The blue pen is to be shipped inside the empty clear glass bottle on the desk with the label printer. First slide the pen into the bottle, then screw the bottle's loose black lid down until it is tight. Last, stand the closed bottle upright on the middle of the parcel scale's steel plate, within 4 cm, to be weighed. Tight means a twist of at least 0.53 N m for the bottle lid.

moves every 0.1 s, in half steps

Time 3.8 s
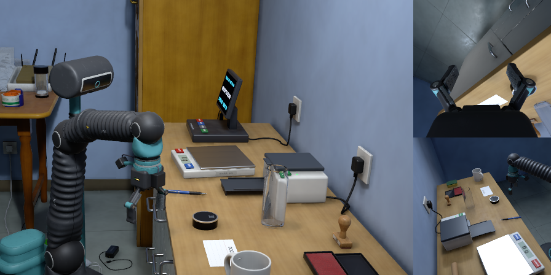C517 R469646577500600500561500579096e407617645

hold
R501500510500498500500
R503498524500494500492
R507494547500490500500
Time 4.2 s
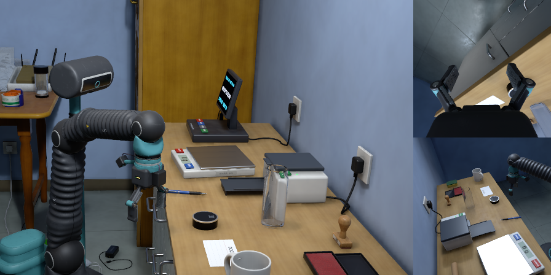C517 R469646581500600500558500581096e406617647

R510492575500484500484
R512490593500478500500
R513488599502476500475
R511486603502474500500
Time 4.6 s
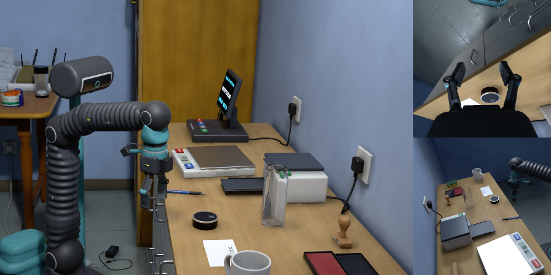C517 R472643601500600500545500589067e399616655

R510484606502472500483
R509482604500470500500
R509482602500470498482
R511482599502470498500
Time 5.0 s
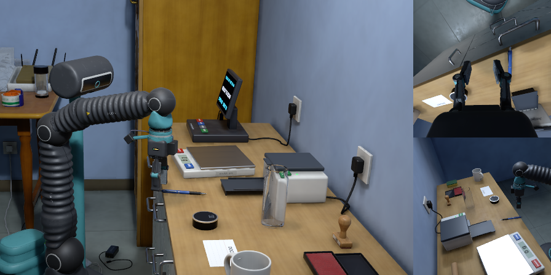C517 R474640623500600499524501597041e391616659

R512484593502470500490
R514488573502476500500
R513494547504484500500
R509498523504490502500
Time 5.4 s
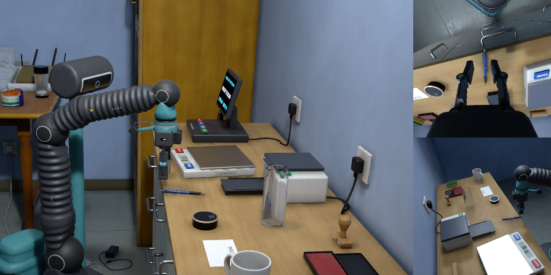C517 R477638637500600500508500600036e389616659

hold
hold
R502502500
R502510502
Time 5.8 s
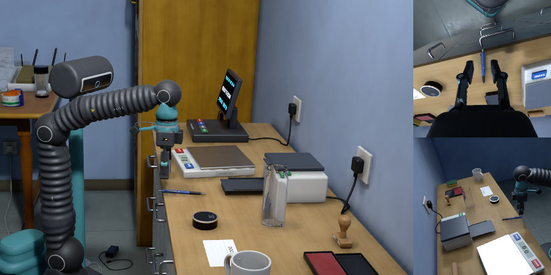C517 R477638637500600500507500600036e390616658

R500522502500500500496
R500536502
R500548502500500500494
R500544502
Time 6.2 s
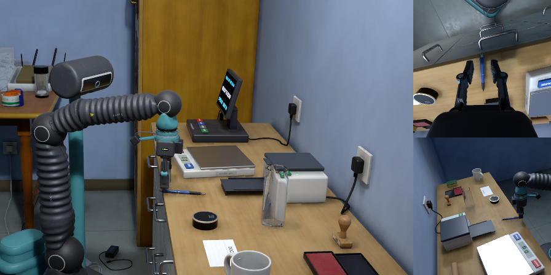C517 R477647638499600500507500600036e388616659

R500534500
R500522500
R500514500
R500506500
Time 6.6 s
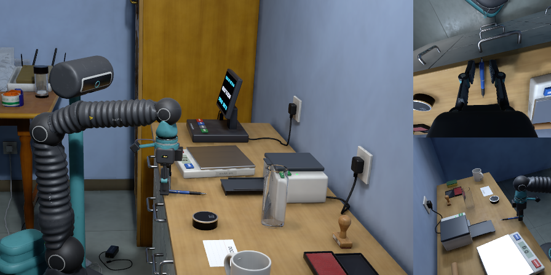C517 R477651638500600500507500600030e386616659

hold
hold
hold
hold
R500500500500500500470
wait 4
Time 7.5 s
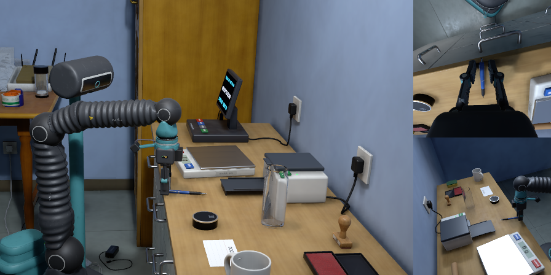C517 R477651638500600500507500600019e386616659

hold
hold
hold
hold
hold
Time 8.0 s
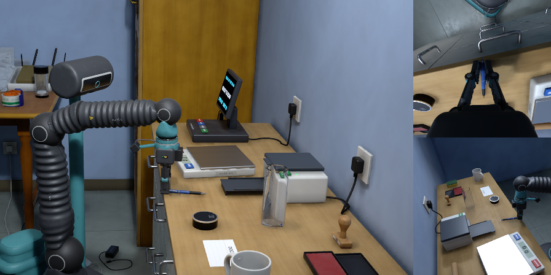C517 R477651638500600500507500600010e386616659

R500496500
R500482500e498482500
R500466500e498464500
R500454500e498456500
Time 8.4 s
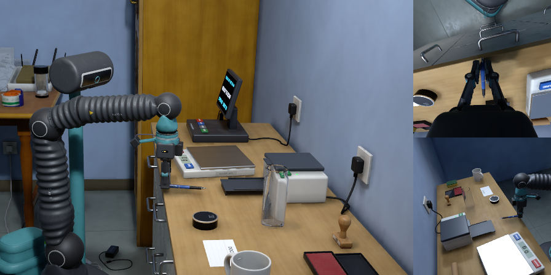C517 R477646638500600500507500600010e386612659

R500448500e500458500
R500450500e502458500
R500456500e500458500
R500468500e496458500
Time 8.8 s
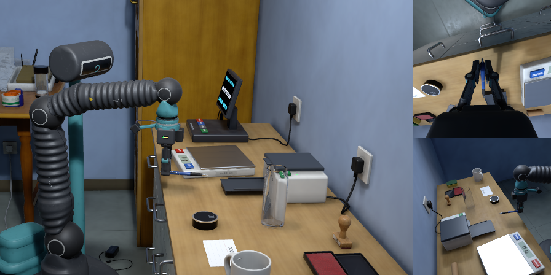C517 R477636638500600500507500600010e387603659

Re494472501
hold
hold
hold
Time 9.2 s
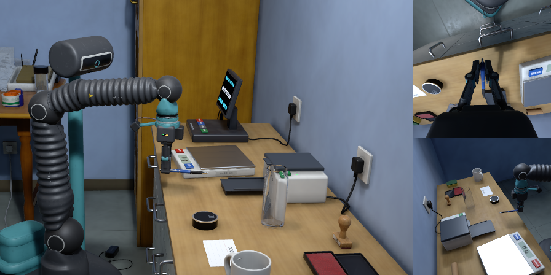C517 R477635638500600500507500600010e386600659

hold
R511488493493494495500
R527476485489488489500
R549458474480480484500
R566444464472472481500
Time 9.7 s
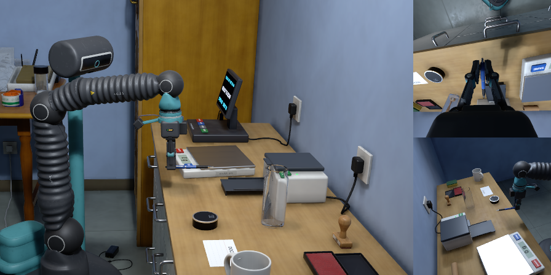C517 R483630635507599492499508600010e389599659

R576436459463468478500
R580432455459466478500
R582430455452460483500
R583430453446456486500
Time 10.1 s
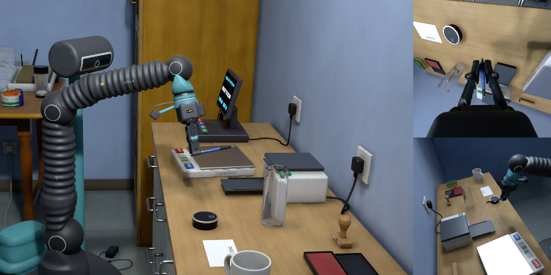C517 R500615626525591469476537590010e397599657

R583428453439454491500
R581428451433454497500
R581428451430456504500
R579426451426458508500
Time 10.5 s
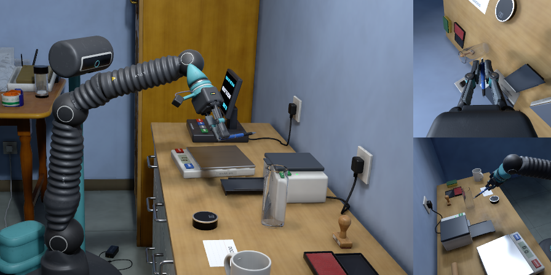C517 R518600615542570442452571551010e406599656

R579426453425462512500
R579428453424466519500
R575438453422470525500
R568448456421474531500
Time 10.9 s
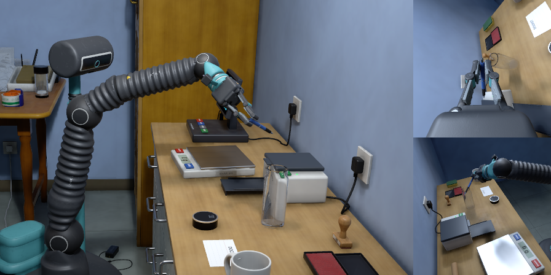C517 R535585605552539424434575494010e416601655

R556466460420476539500
R548484460421478547500
R540492463423480551500
R537496468429484550500
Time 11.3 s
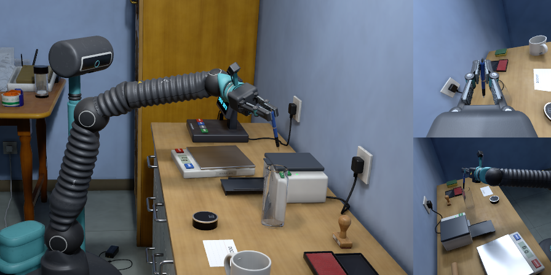C517 R546580597557512419420533449010e421602654

R528498477446490538500
R519500486466494524500
R507500493483496512500
hold
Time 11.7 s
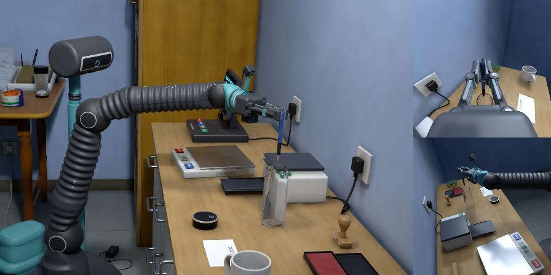C517 R550580593560500420420500440010e422602653

hold
hold
R500516500
R500536500500502500500
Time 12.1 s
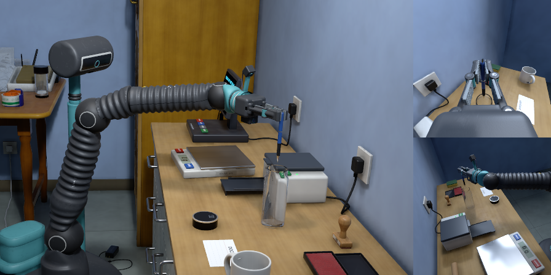C517 R550581593560500420420500440010e422602653

R500560500
R498580498
R500590498
R500588500
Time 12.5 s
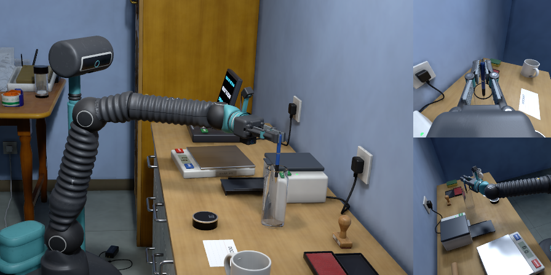C517 R550597593560500420420500440010e420602653

R500576500
R498560500
R500538500
R500522500500498500540
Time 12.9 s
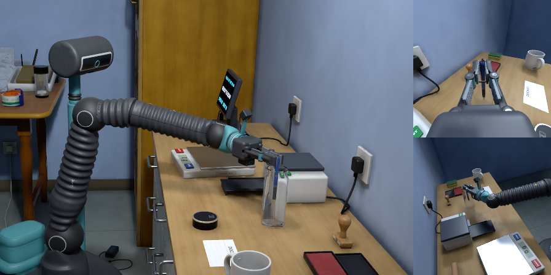C517 R550610593560500420420500440010e420602654

R500510500500498500540
R500502498500500500540
R500498500502500500540
R500500500502500500540
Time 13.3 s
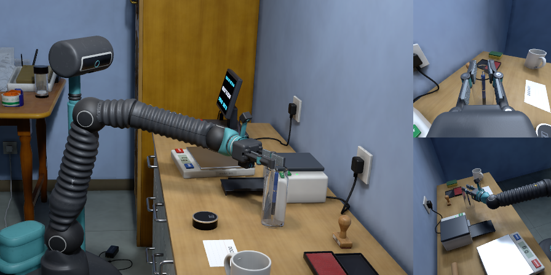C517 R550612593560500420420500440032e420602653

R498498500500500500540
R500500500500500500538
hold
hold
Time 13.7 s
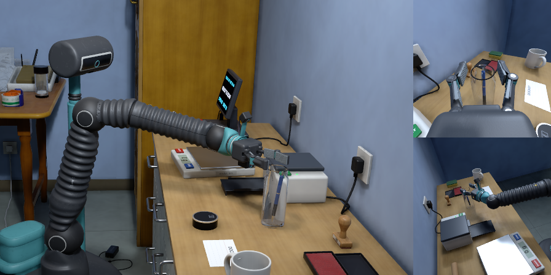C517 R550612593560500420420500440071e420602653

hold
hold
hold
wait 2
R502510498
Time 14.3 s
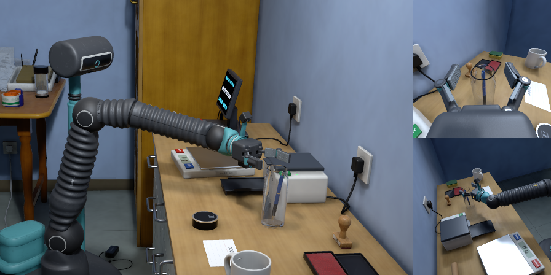C517 R550612593560500420420500440088e420602653

R503522494
R507538489
R509550487
R511558487
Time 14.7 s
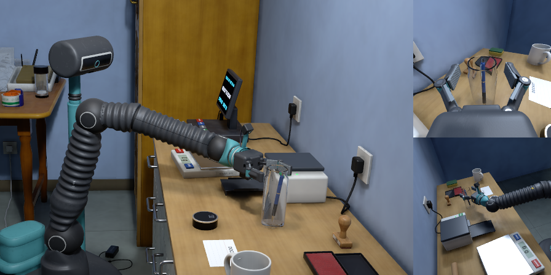C517 R551621591560500420420500440088e422602653

R511554487
R507542489
R505530493
R502514496
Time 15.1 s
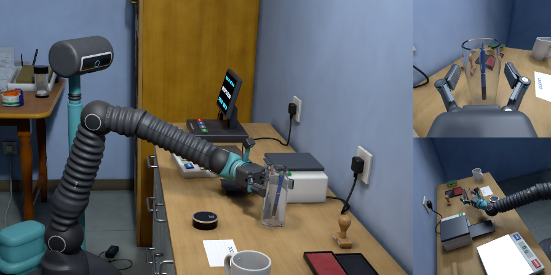C517 R553629589560500420420500440088e426603652

hold
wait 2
R500500500500500500460
R500500500500500500460
R500500500500500500460
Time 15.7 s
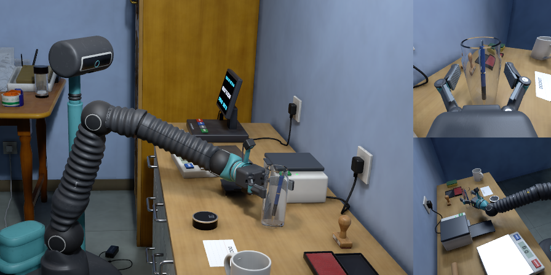C517 R553629589560500420420500440087e426603652

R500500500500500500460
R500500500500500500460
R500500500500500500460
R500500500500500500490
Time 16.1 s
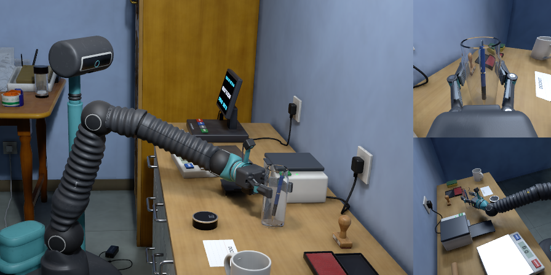C517 R553629589560500420420500440061e426603652

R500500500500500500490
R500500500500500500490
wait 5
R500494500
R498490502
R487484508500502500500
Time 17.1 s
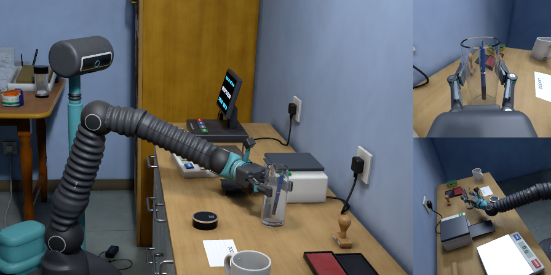C517 R553628589560500420420500440061e426603652

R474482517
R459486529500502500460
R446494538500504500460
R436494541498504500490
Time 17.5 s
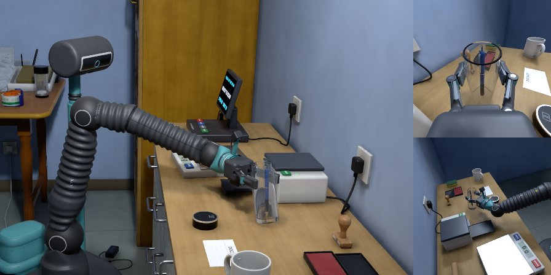C517 R543626596558500419419500442063e418601654

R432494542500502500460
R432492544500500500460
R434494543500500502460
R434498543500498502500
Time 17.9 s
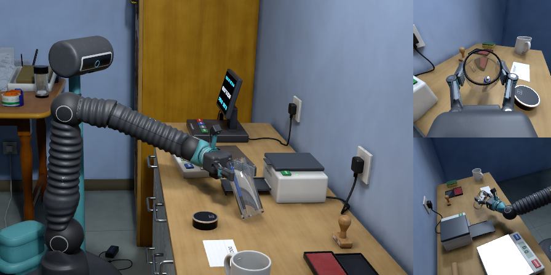C517 R528625605558500419419500442063e403599656

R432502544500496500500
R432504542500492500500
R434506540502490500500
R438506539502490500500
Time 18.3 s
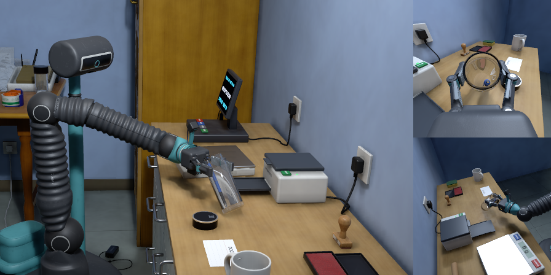C517 R514626615564499423423501436062e386600657

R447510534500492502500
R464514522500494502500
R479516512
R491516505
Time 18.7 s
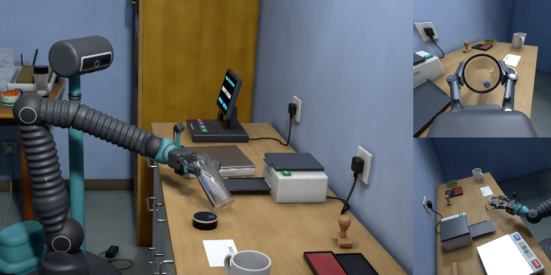C517 R507628619567498426426501433062e376601655

R498514500500500504526
hold
hold
R503508494503502506500
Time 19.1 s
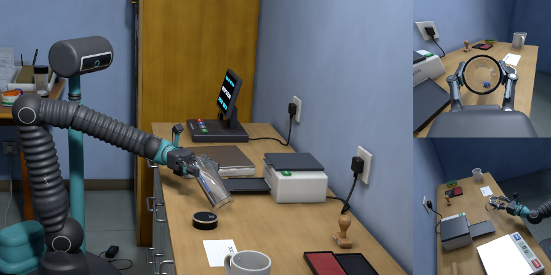C517 R506629620567499426426501433066e375601655

hold
hold
hold
hold
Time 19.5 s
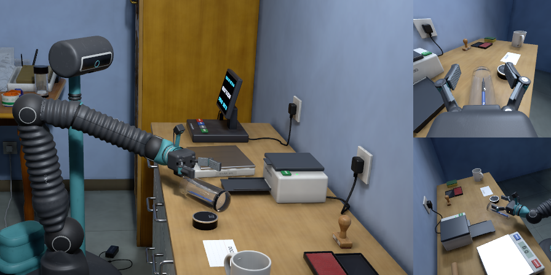C517 R507629619567500425425500433088e376601655

hold
hold
R500490500509504491500
R500480500520508482503
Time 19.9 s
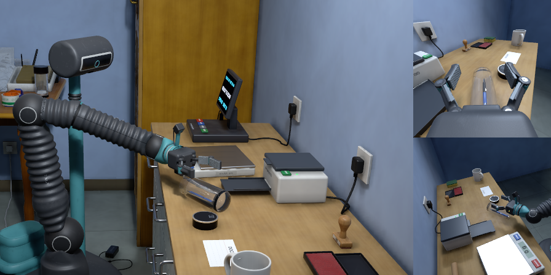C517 R507628619565501424424507435088e376601655

R498472500539514468503
R498472500557522455503
R498478502569530448503
R496488502572538446500
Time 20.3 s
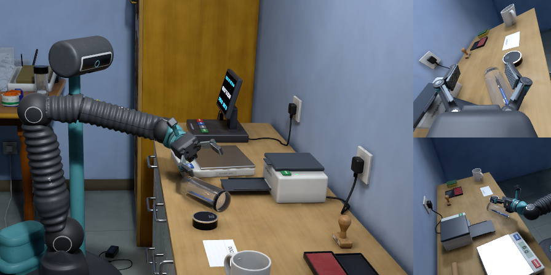C517 R506623619553516417426556464091e380601655

R494494503573542448500
R496496502573544450500
R496498504573550452500
R494504505571554454500
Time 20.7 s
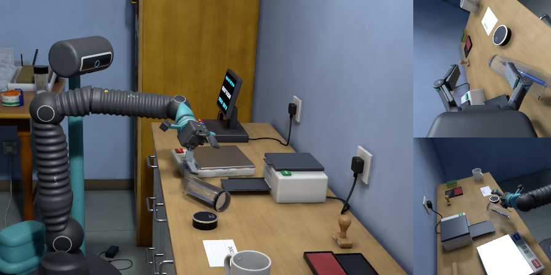C517 R505622620535546418452584527091e388599656

R494510505570556458500
R494514505568560462500
R497516506565564467500
R497516508563564471500
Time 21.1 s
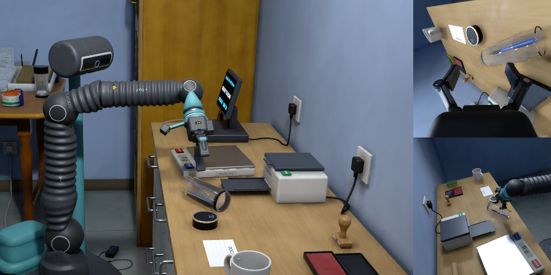C517 R504625622518576437499564577091e398599657

R497516508564566475500
R495518507562568481500
R497524506561568487500
R497526506560566493500
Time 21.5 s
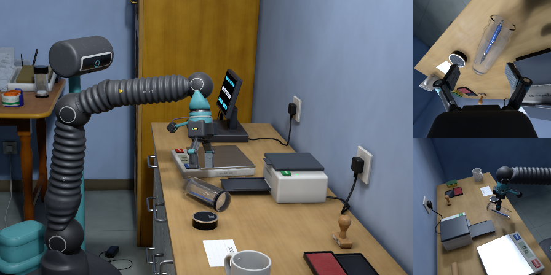C517 R503630623506596472549521585091e407600655

R497534506552560498500
R497542506543548503500
R496554504528530503500
R500562502514516502500
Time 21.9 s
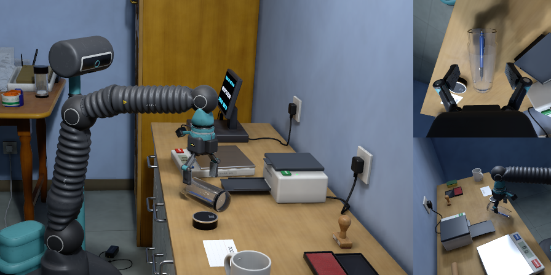C517 R503640624500600499573501569091e412600652

R498558502506506501500
R500548500
R500530498
R500518500
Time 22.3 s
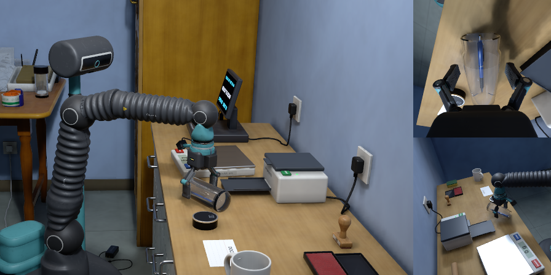C517 R503649624499600500574500568091e411600652

hold
hold
hold
R500500498500500498460
R500500498500500498460
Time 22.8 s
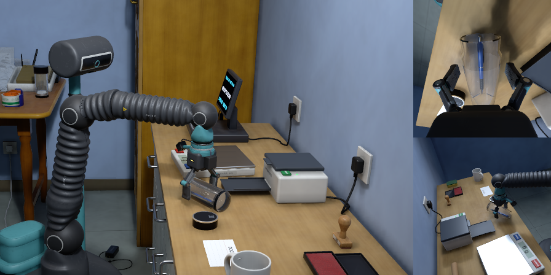C517 R503649624500600500574500568091e411600653

R500500500500500500460
hold
hold
R500500500500500500460
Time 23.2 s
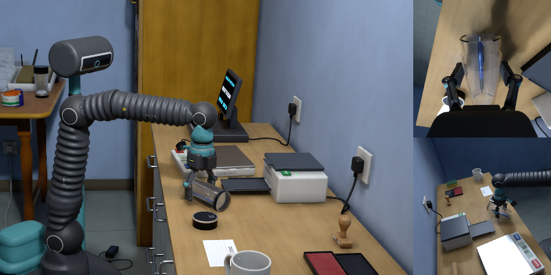C517 R503649624500600500574500568063e411600653

R500500500500500500460
R500500500500500500490
R500500500500500500490
R500500500500500500490
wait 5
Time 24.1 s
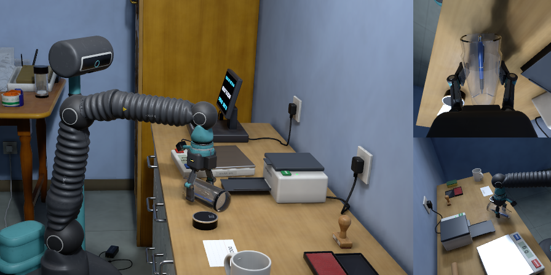C517 R503649624500600500574500568061e411600652

R500488500
R500476500502502500500
R500462500508508497500
R502456498515516494500
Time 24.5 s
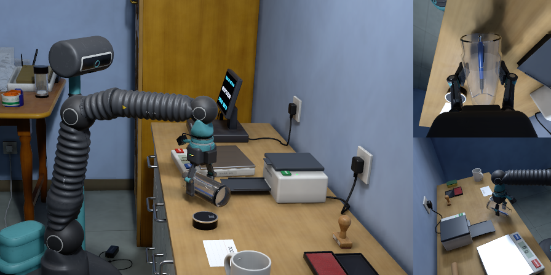C517 R503644625501600504576496564061e411600652

R502460498527524493500
R502470500537532492500
R504476500543536491500
R504478500546536493500
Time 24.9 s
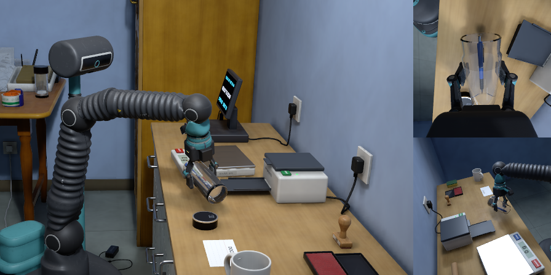C517 R504638624511594531588477540061e412601649

R504478498546534495500
R504478498546532497500
R504478498548530497500
R504478500550528498500
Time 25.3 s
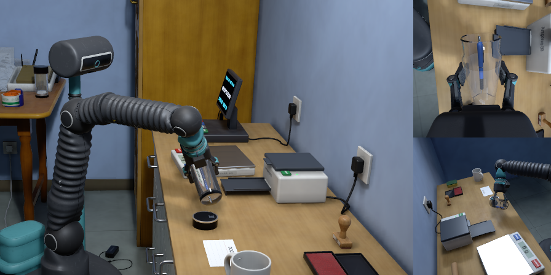C517 R504633624523578558594466508061e413601646

R502476498552528498500
R504478498552526500500
R504478498553522502500
R504480500555520502500
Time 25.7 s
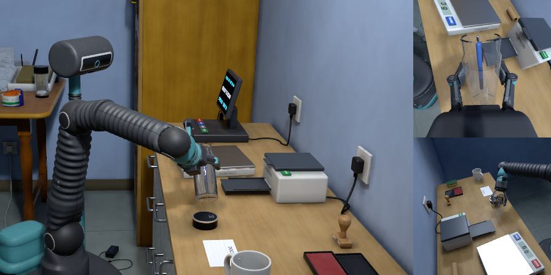C517 R505628624535550579593471477061e413601643

R502482498557518504500
R502488498559518506500
R504494500559514508500
R502496500555512506500
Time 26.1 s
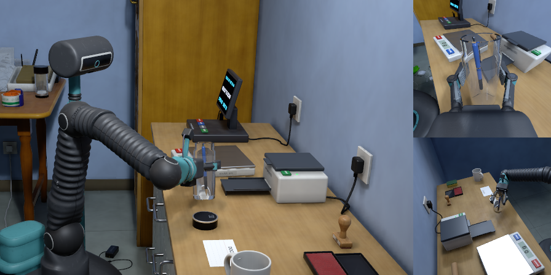C517 R506626624544515588590490457061e413602640

R502500500543508505500
R500500500527506505500
R500500500512502503500
hold
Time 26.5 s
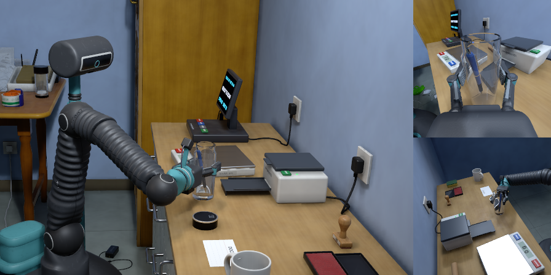C517 R506626624547500588588500453061e413602640

hold
hold
R500504500
R500508500
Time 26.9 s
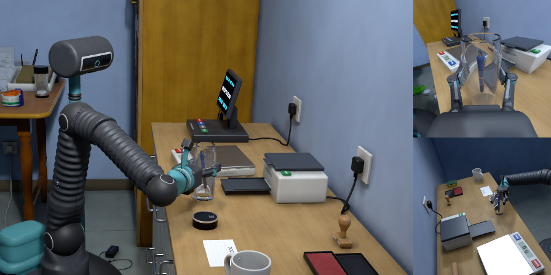C517 R506627624547500588588500453061e414602639

R500516500
R500520500
R500518500
R500512500500500500529
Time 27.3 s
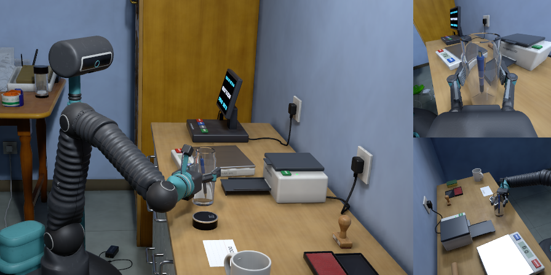C517 R506631624547500588588500453061e414602639

hold
hold
hold
hold
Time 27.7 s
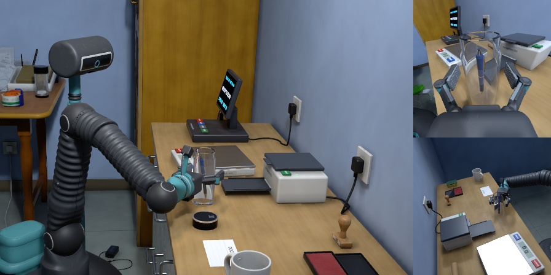C517 R506631624547500588588500453090e414602638

hold
hold
hold
R490500485493504493500
R480502466482508486500
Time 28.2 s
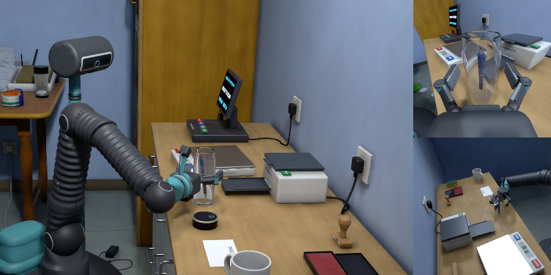C517 R505631621549502587587495451090e414602639

R465502441469512475500
R455504422456514465500
R453504421443508458500
R464504432435500455500
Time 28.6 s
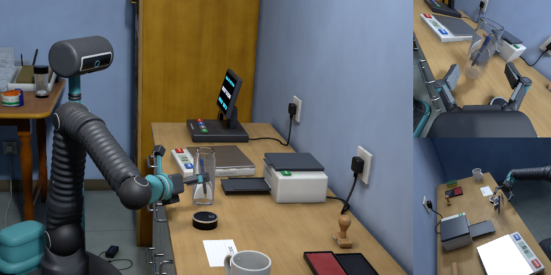C517 R496632606558517580577455454090e410602638

R480502450428488452500
R494502466422476450500
R503500475420466450500
R508502479420460452500
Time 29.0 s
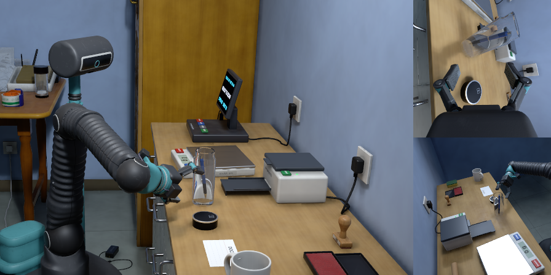C517 R495632598553540574555417506090e410602636

R508502481422454452500
R506500481426450454500
R506500481429444456500
R508502483431440457500
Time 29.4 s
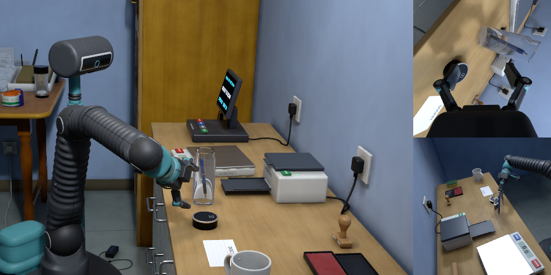C517 R496633594543563565511425565090e413603634

R511506487433436461500
R511506489438434465500
R511506491440430468500
R511508493442426470500
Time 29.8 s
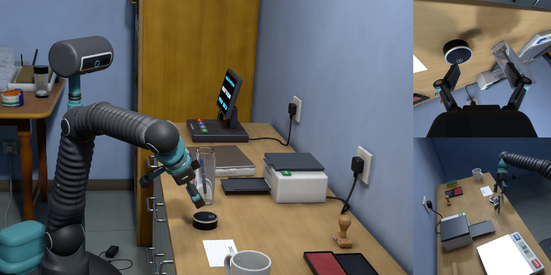C517 R499634592532580551455465583090e417604634

R513508492447422474500
R513506491449420477497
R513506491453418479500
R511506493456416483497
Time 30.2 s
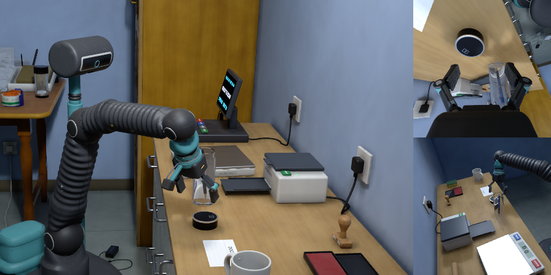C517 R501636590520591535411502546090e421604634

R511508493456414487500
R511506493459412490500
R513506491463410494500
R513506491466410498500
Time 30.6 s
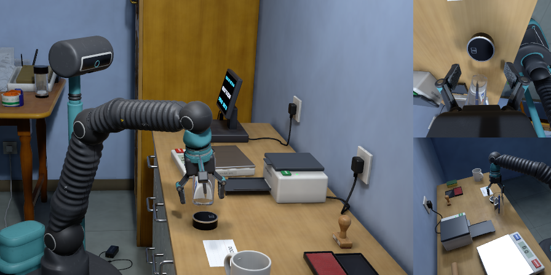C517 R504637588509598517403512478087e424605635

R511506493470414503500
R509504493472420505500
R509504495481438506500
R506502497489460505500
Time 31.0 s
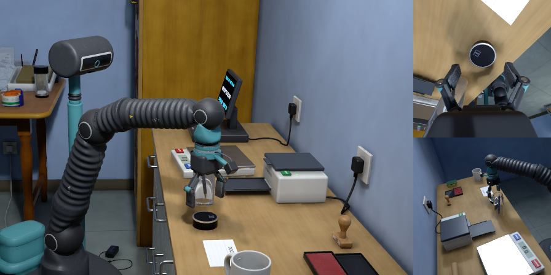C517 R506638587500600502427501431087e428606636

R504502498494482503500
R500500498498494500500
hold
R500500500
R500500500
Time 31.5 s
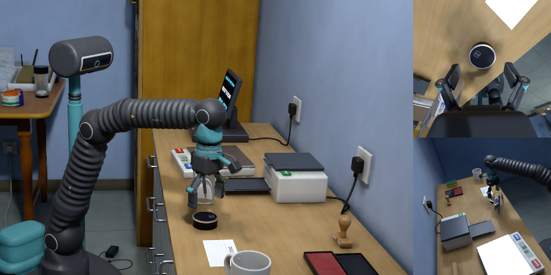C517 R506638586500600500431500427087e428606637

R500510500
R500524500500500500497
R500538500
R500548500
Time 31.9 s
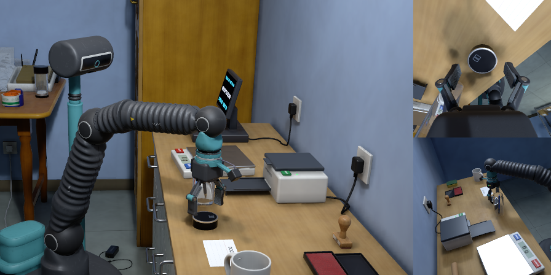C517 R506644586500600500431500427084e427606637

R498544500
R498534500
R500522500
R500514500
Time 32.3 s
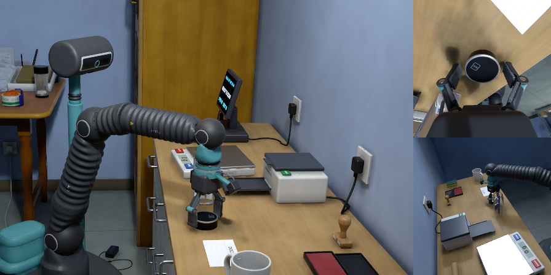C517 R506651586500600500431500427084e426605638

R500506502
R500502500
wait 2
R500500500500500500460
R500500500500500500460
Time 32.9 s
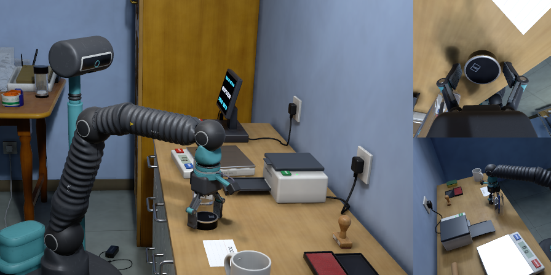C517 R506652586500600500431500427084e426605638

R500500500500500500460
R500500500500500500460
R500500500500500500460
R500500500500500500490
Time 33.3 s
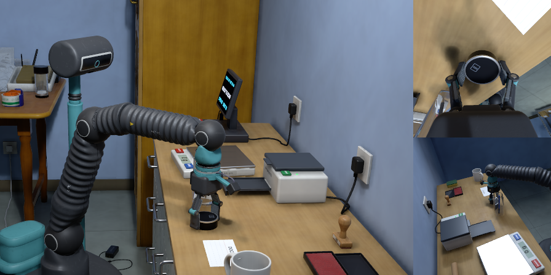C517 R506652586500600500431500427064e426605638

R500500500500500500490
R500500500500500500490
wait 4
R498488500
R496474502500502498500
R489450505498502496500
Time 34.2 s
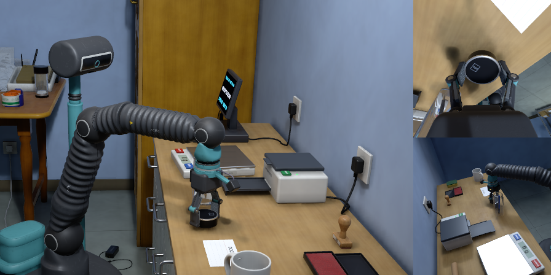C517 R506649587500600500431500428064e425605638

R481430510495500492500
R480414522493498489500
R484408534491496487500
R492406541490492485500
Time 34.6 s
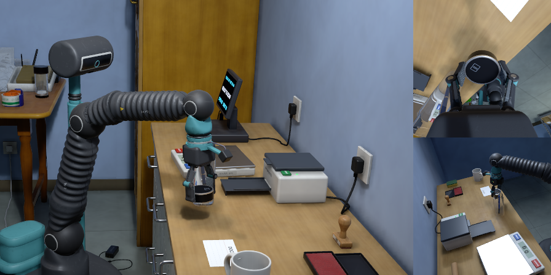C517 R502632591508600495432501427064e419602643

R497404547490490483500
R501404548492490483500
R502406550492490483500
R502424554494488487500
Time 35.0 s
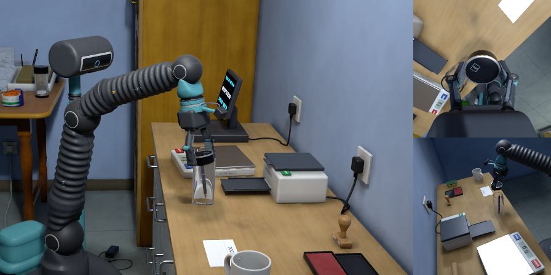C517 R502611601521597489438504422064e415601647

R501446562497486490500
R504482572500482500500
R505510578503480506500
R507520564505484508500
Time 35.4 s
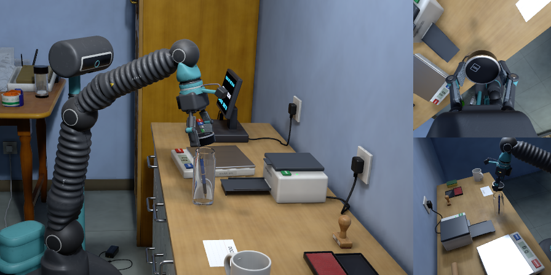C517 R503606617524597490448504415064e412600651

R503514542505490506500
R502510520502496504500
R501504506500498502500
R500500500
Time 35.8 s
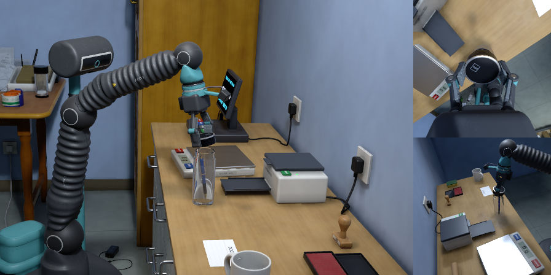C517 R503608622521597493452504412064e412600652

hold
hold
R498510500
R498518500
R498518500
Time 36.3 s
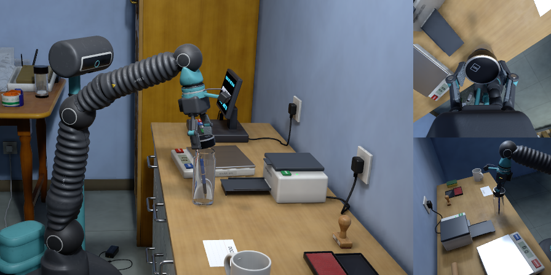C517 R503610622521597493452504412064e410600652

R500514500
R504506498
R506502497
R508500497
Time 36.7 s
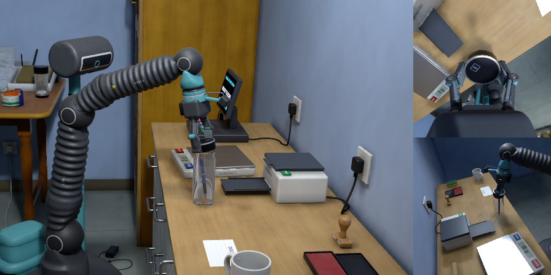C517 R504612622521597493452504412064e410600653

R508500497500500502500
R506502497503500510500
R504506500506500517500
R502508500508500521500
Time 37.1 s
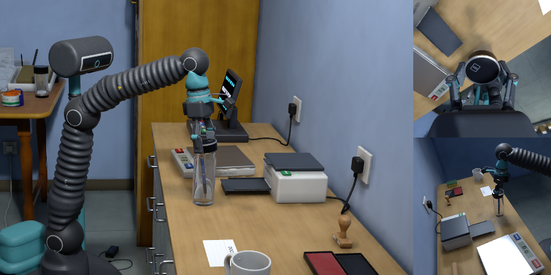C517 R505612622515599495452503412064e416601651

R502510500506500521500
R500510500506500517500
R498508500506500513500
R498504500503500508500
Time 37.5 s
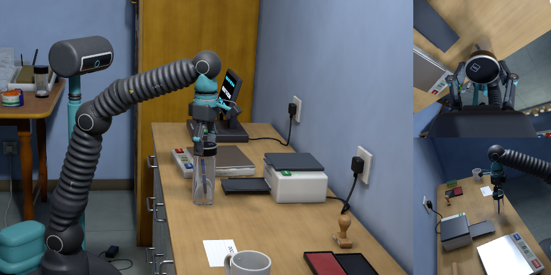C517 R505614622502600500452501412064e424603648

R500502500500500504500
hold
hold
R500506500
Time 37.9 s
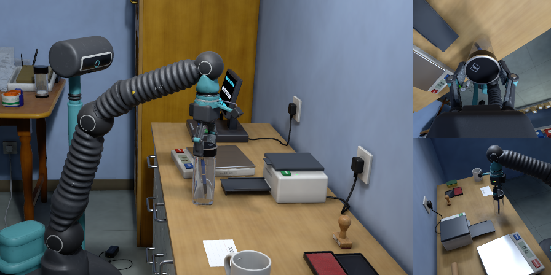C517 R505614622500600500452500412064e425603648

R500514500
R500518500
R502518498500504500500
R504516498500526500500
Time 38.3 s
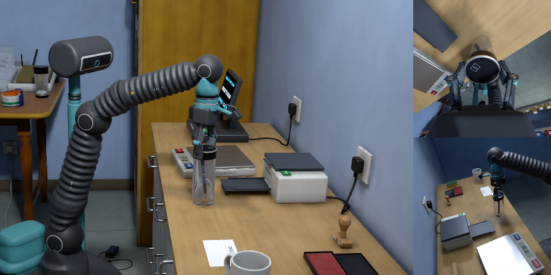C517 R505617622500600500451500413064e423603648

R504516498500552500500
R504516500500578500500
R504516498500596500500
R504516498500604500500
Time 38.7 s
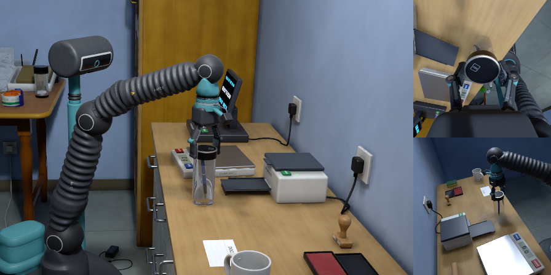C517 R505617622500600500414500450064e424603648

R504516498500606500500
R504516498500604500500
R502514498500604500500
R502514498500606500500
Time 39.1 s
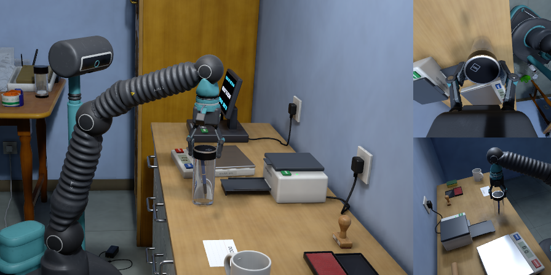C517 R505617622500600500403500524064e423603648

R502514498500606500500
R502514498500606500500
R502514498500604500500
R502514498500604500500
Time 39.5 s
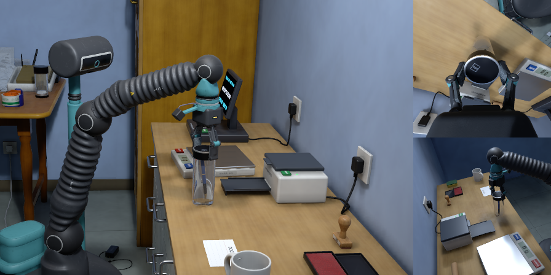C517 R505617622500600500448500585064e423603648

R502514500500606502500
R502514500500606502500
R502514500500604500500
R502514498500604500500
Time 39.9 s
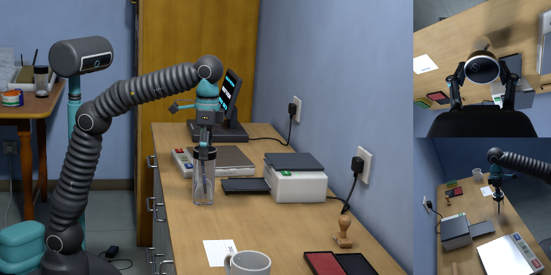C517 R505617622501600500523500597064e423603648

R502514498500606502500
R502514500500606502500
R502512500500606500500
R502512500500604500500
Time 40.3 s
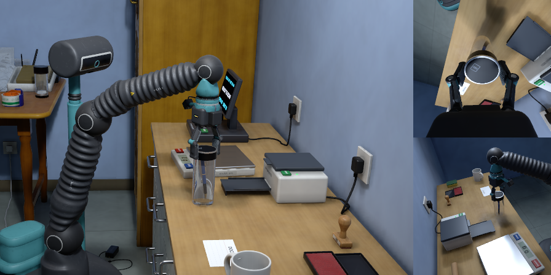C517 R505617622500600500585500553064e423603648

R502512500500604500500
R502512500500606500500
R502512500500606500500
R502512500500604500500
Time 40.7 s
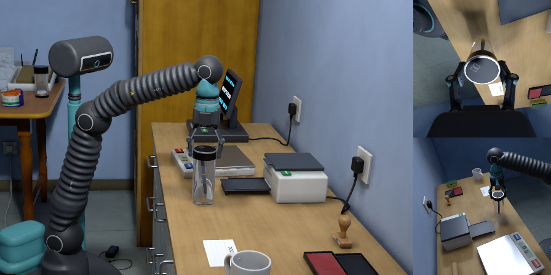C517 R505617622500600500598500479064e423603648

R502512500500604500500
R504512500500606500500
R504512500500606500500
R502512500500604500500
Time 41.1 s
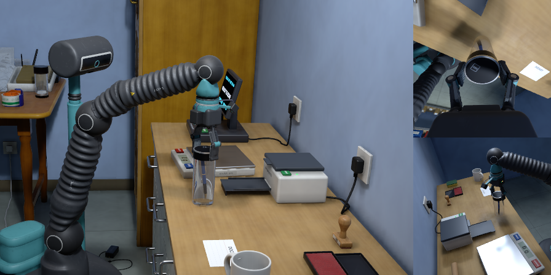C517 R505617622500600500555500416064e423603648

R502510500500602500500
R504510500500588500500
R504510500500568500500
R504510500500540500500
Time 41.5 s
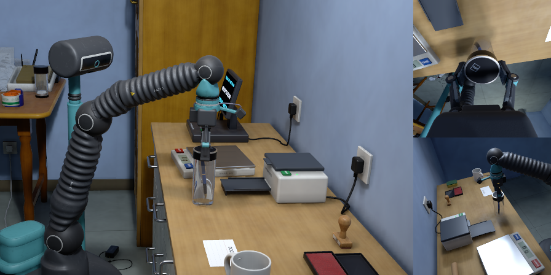C517 R505617622500600500494500400064e423603648

hold
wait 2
R504510500500500500514
hold
hold
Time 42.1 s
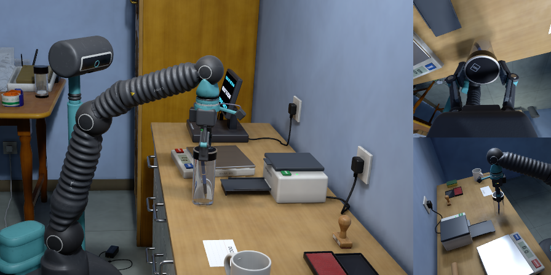C517 R505617622500600500488500401064e423603648

hold
R500506500
hold
R500490500500494498500
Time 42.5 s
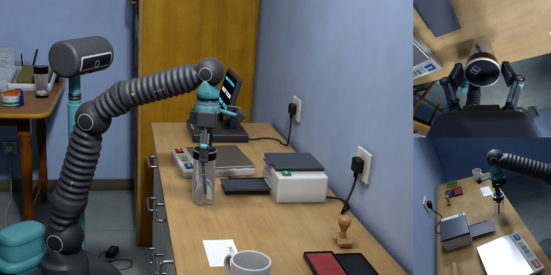C517 R505619622500600500488500401078e423603648

R500474500500484496500
R498464500499474494500
R496460500498468496500
R498468500498458496460
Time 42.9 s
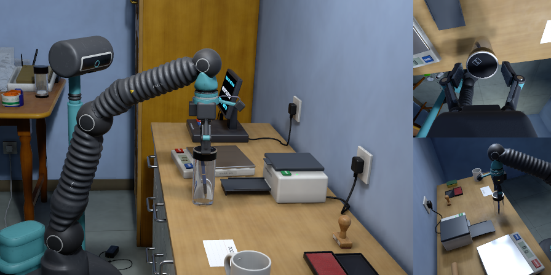C517 R505612622503600499506499400078e424603648

R500486502498440498460
R500498500496424500460
R500500500496414502500
R500500500496408502500
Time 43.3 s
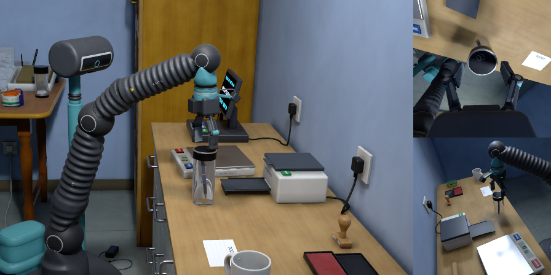C517 R505610622504600499556497417068e425603648

R500500500496406500466
R498500500498406500500
R498500500498406502500
R500502500496406502500
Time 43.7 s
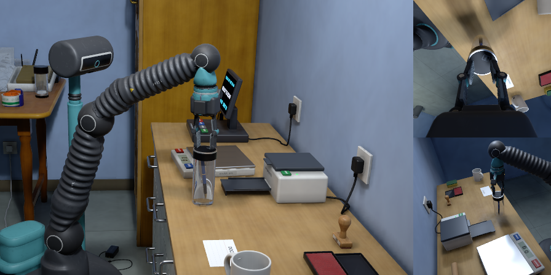C517 R505610622504600499596496473034e425603648

R500500500496406500500
R500500500496406500500
R500500498496404500500
R500500500496414500500
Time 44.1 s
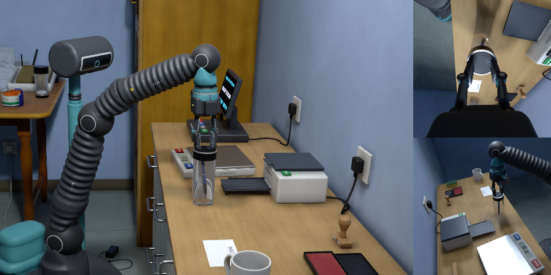C517 R505610622504600499590497543034e425603648

R500500500498430502500
R502508500498452502500
R504520498500478504500
R504528498
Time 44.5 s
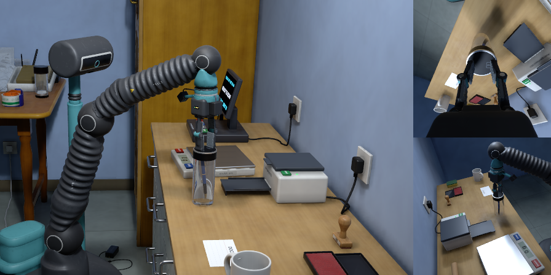C517 R505611622503600499568499573034e425603648

R510540497502500504500
R510544497500514504500
R510546497500536504500
R510544497500560502500
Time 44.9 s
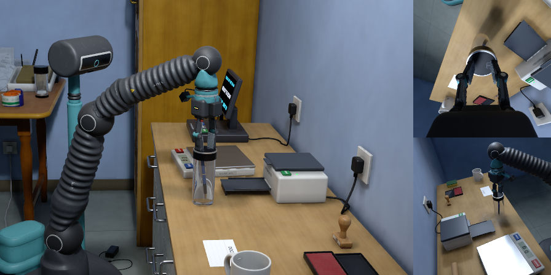C517 R505611622503600499576498565036e425603647

R510544497502580502500
R510544497502592504500
R512544497502596504500
R512544499502596504500
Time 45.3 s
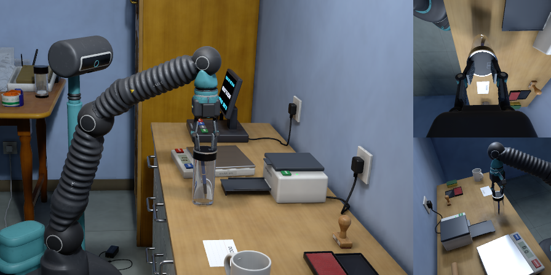C517 R505611622503600500600497507036e425603647

R510544499502596504500
R510544497502598504500
R512544497502598504500
R512544497504590504500
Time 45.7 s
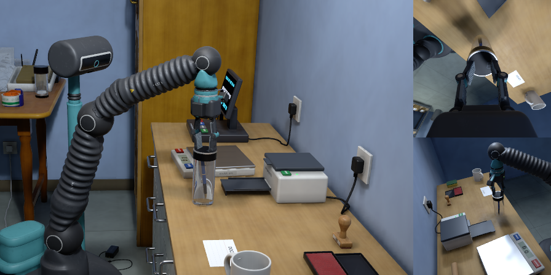C517 R505611622503600499580497440036e425603648

R510542497504580502500
R510544497504572502500
R512542497504562504500
R512542499504554504500
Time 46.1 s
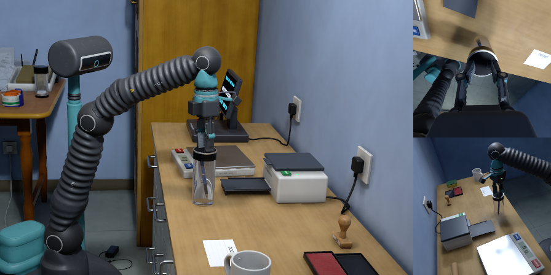C517 R505611622502600498542497409036e425603648

R510544499504552502500
R510544497504550502500
R510544497504544502500
R510544497504532502500
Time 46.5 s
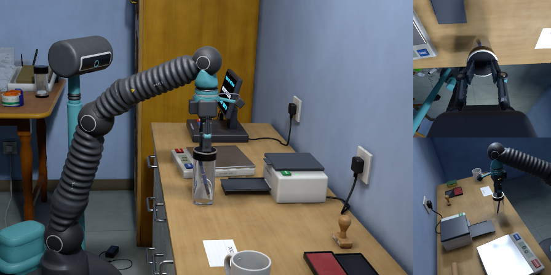C517 R505611622502600498510498401036e425603648

hold
hold
hold
R508530499504506502510
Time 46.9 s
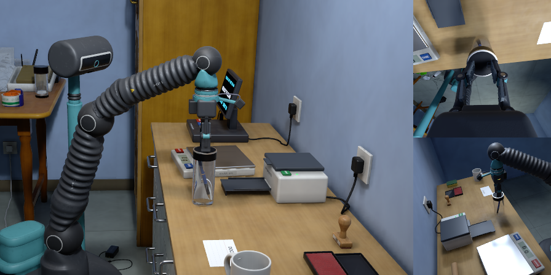C517 R505611622502600498506498400036e425603648

R506516499504506502503
R502504500504506498500
R500492500502504496540
R498492500500504496540
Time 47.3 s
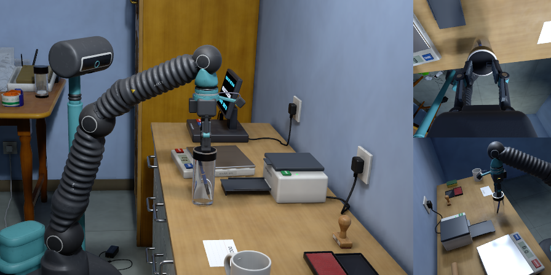C517 R505610622503600499504499400040e426604647

R498496500500502498540
R500498500500502500540
R500500500500502500540
R500502500500500500535
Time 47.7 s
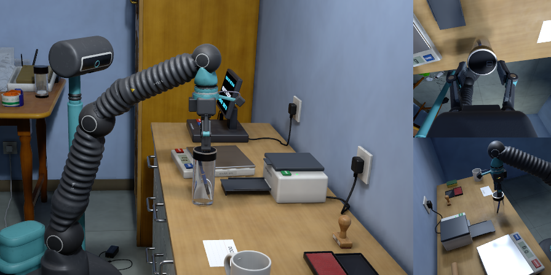C517 R505610622503600499503498400072e426604648

hold
hold
hold
R500506500502500496500
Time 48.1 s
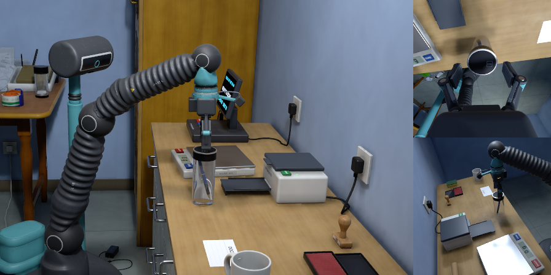C517 R505610622504600499503499400082e425604648

R500514500501500492500
R500522500500500486500
R502530500502500482500
R502534500502500478500
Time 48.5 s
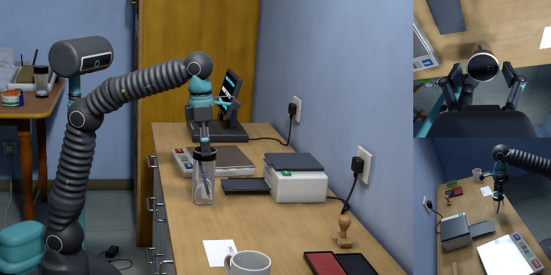C517 R505615622514599500503500400082e417601650

R502532500502500478500
R500524500502500482500
R500516500501500488500
R500508500
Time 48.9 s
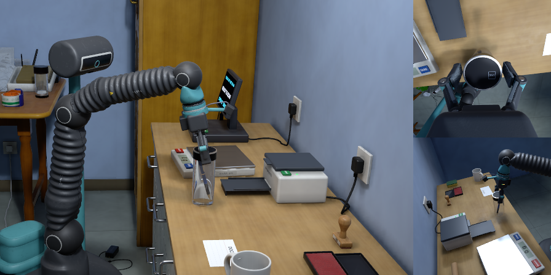C517 R505620622525597501503500400082e407600653

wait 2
R500500500500500500460
R500500500500500500460
R500500500500500500460
hold
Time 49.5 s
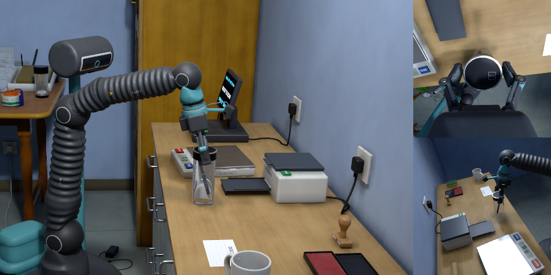C517 R506620622526597501503500400074e407600653

R500500498500500500460
R500502500500500500460
R500502500500500500490
R500502500500500500490
R500502500500500500490
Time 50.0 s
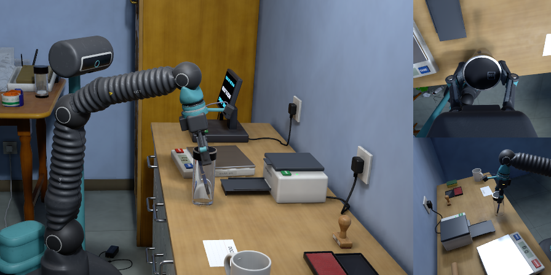C517 R506620622526597501503500400065e407600653

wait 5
R500494500
R500484504
R504470520500496500500
R508464539500490500500
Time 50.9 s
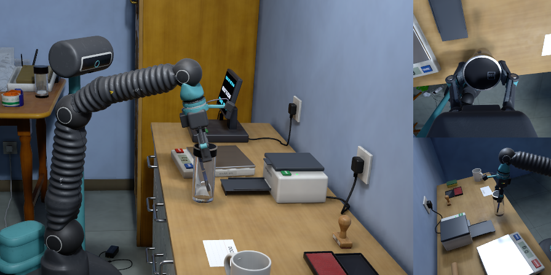C517 R506617623526597501504500400064e408600653

R511464565500484500500
R513468583500478500500
R516474591500476498500
R518478593502476498500
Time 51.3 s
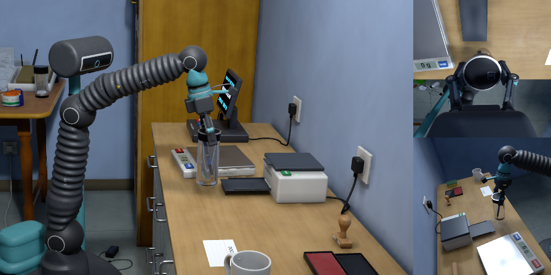C517 R509611640525597504519499402064e411600654

R517478597502476500500
R517482597502476500500
R517482597502476500500
R517482595502476500500
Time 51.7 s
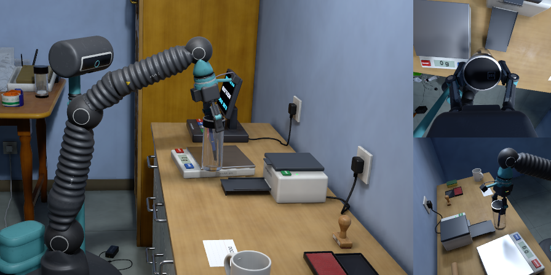C517 R512606661524597509536499407064e416601657

R517486597502476500500
R515488597502476500500
R517494597500478500500
R517502595500478500500
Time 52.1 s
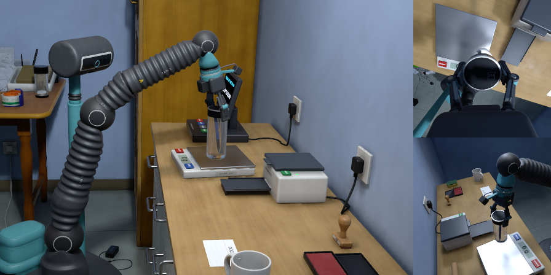C517 R516604682522597513551499414064e425603661

R516508593502480500500
R515510585502482500500
R513508563502486500500
R506504540502490500500
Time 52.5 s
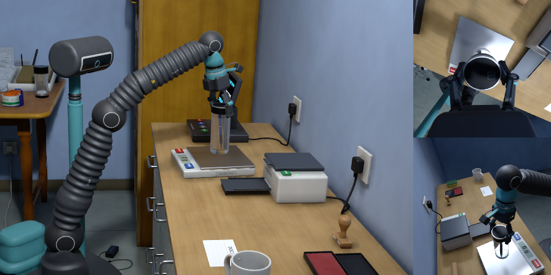C517 R519606700520597516562500422064e432606667

R502500518
hold
hold
hold
hold
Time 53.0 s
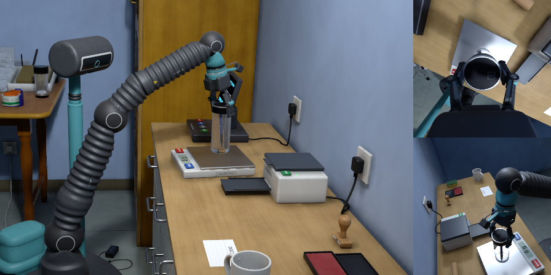C517 R520607702520597517564500423064e433606668

R500502500
R500508500
R498514500
R498516498
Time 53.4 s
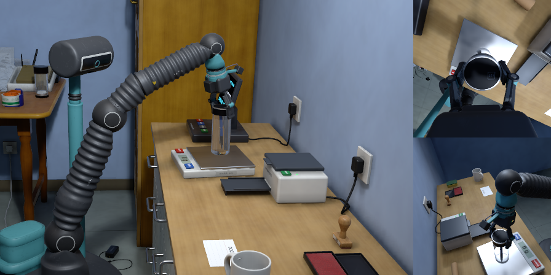C517 R520609702520597517564500423064e431605668

R498514498
R498510498
hold
hold
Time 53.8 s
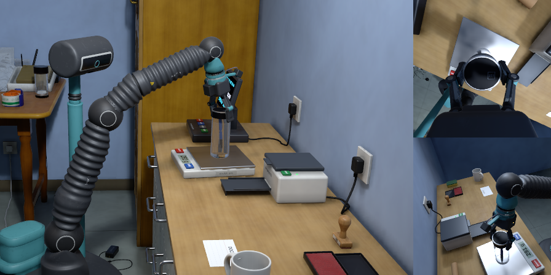C517 R519611702520596517564500423064e429605667

R502502500500500500523
hold
hold
R500502500
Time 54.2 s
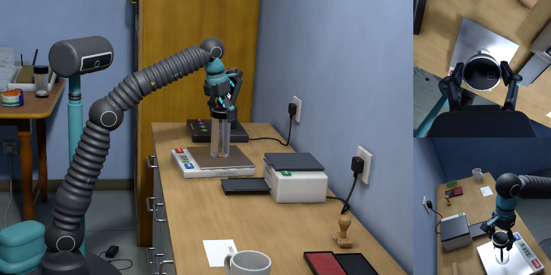C517 R520611702520597517564500423080e429605667

hold
hold
R498498500500500500508
R496488498
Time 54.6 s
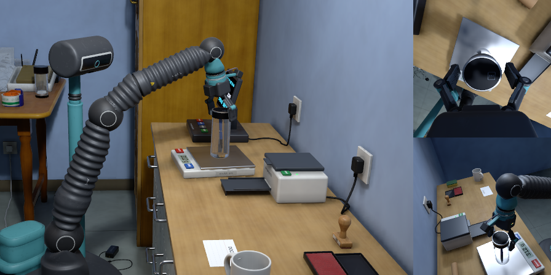C517 R520611702520597517564500423094e429605667

R495474494500500498500
R491454491502500496500
R487436489501500494500
R487428487501500492500
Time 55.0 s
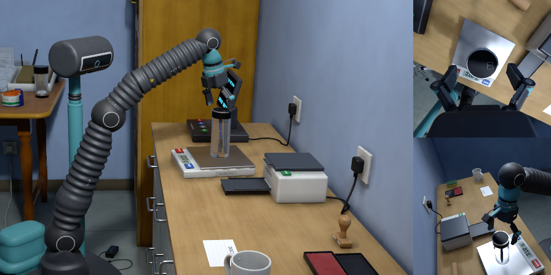C517 R518602700523596518564499423096e432606668

R489430489503500492500
R491446491503500492500
R493466493501500494500
R496484496
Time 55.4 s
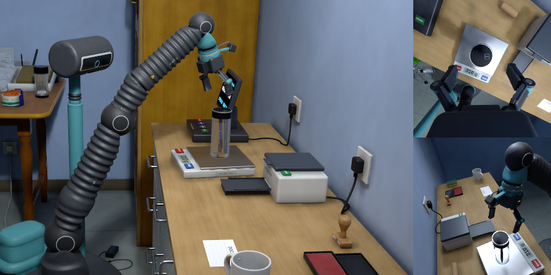C517 R515590698529594519564496423096e438609669

hold
hold
hold
hold
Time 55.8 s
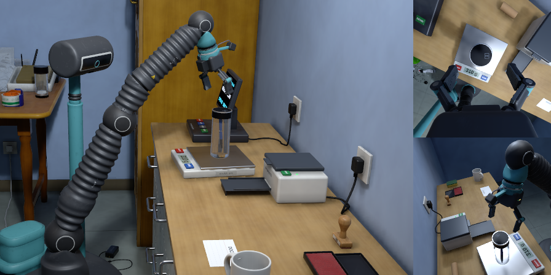C517 R515590698529594519564496423096e439609669

hold
hold
hold
hold
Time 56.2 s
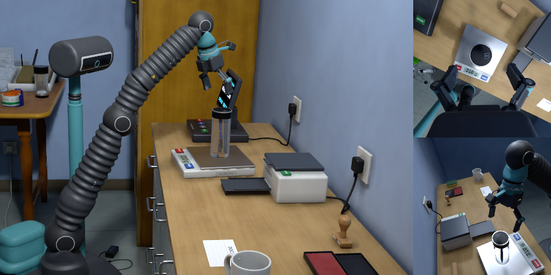C517 R515590698529594519564496423096e439609669

hold
hold
hold
hold
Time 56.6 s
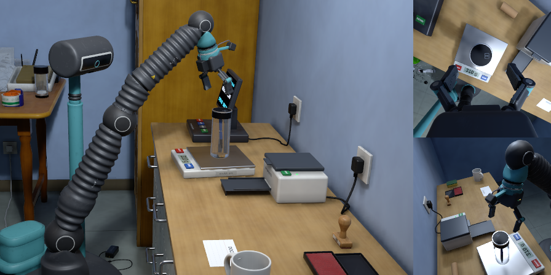C517 R515590698529594519564496423096e439609669

done
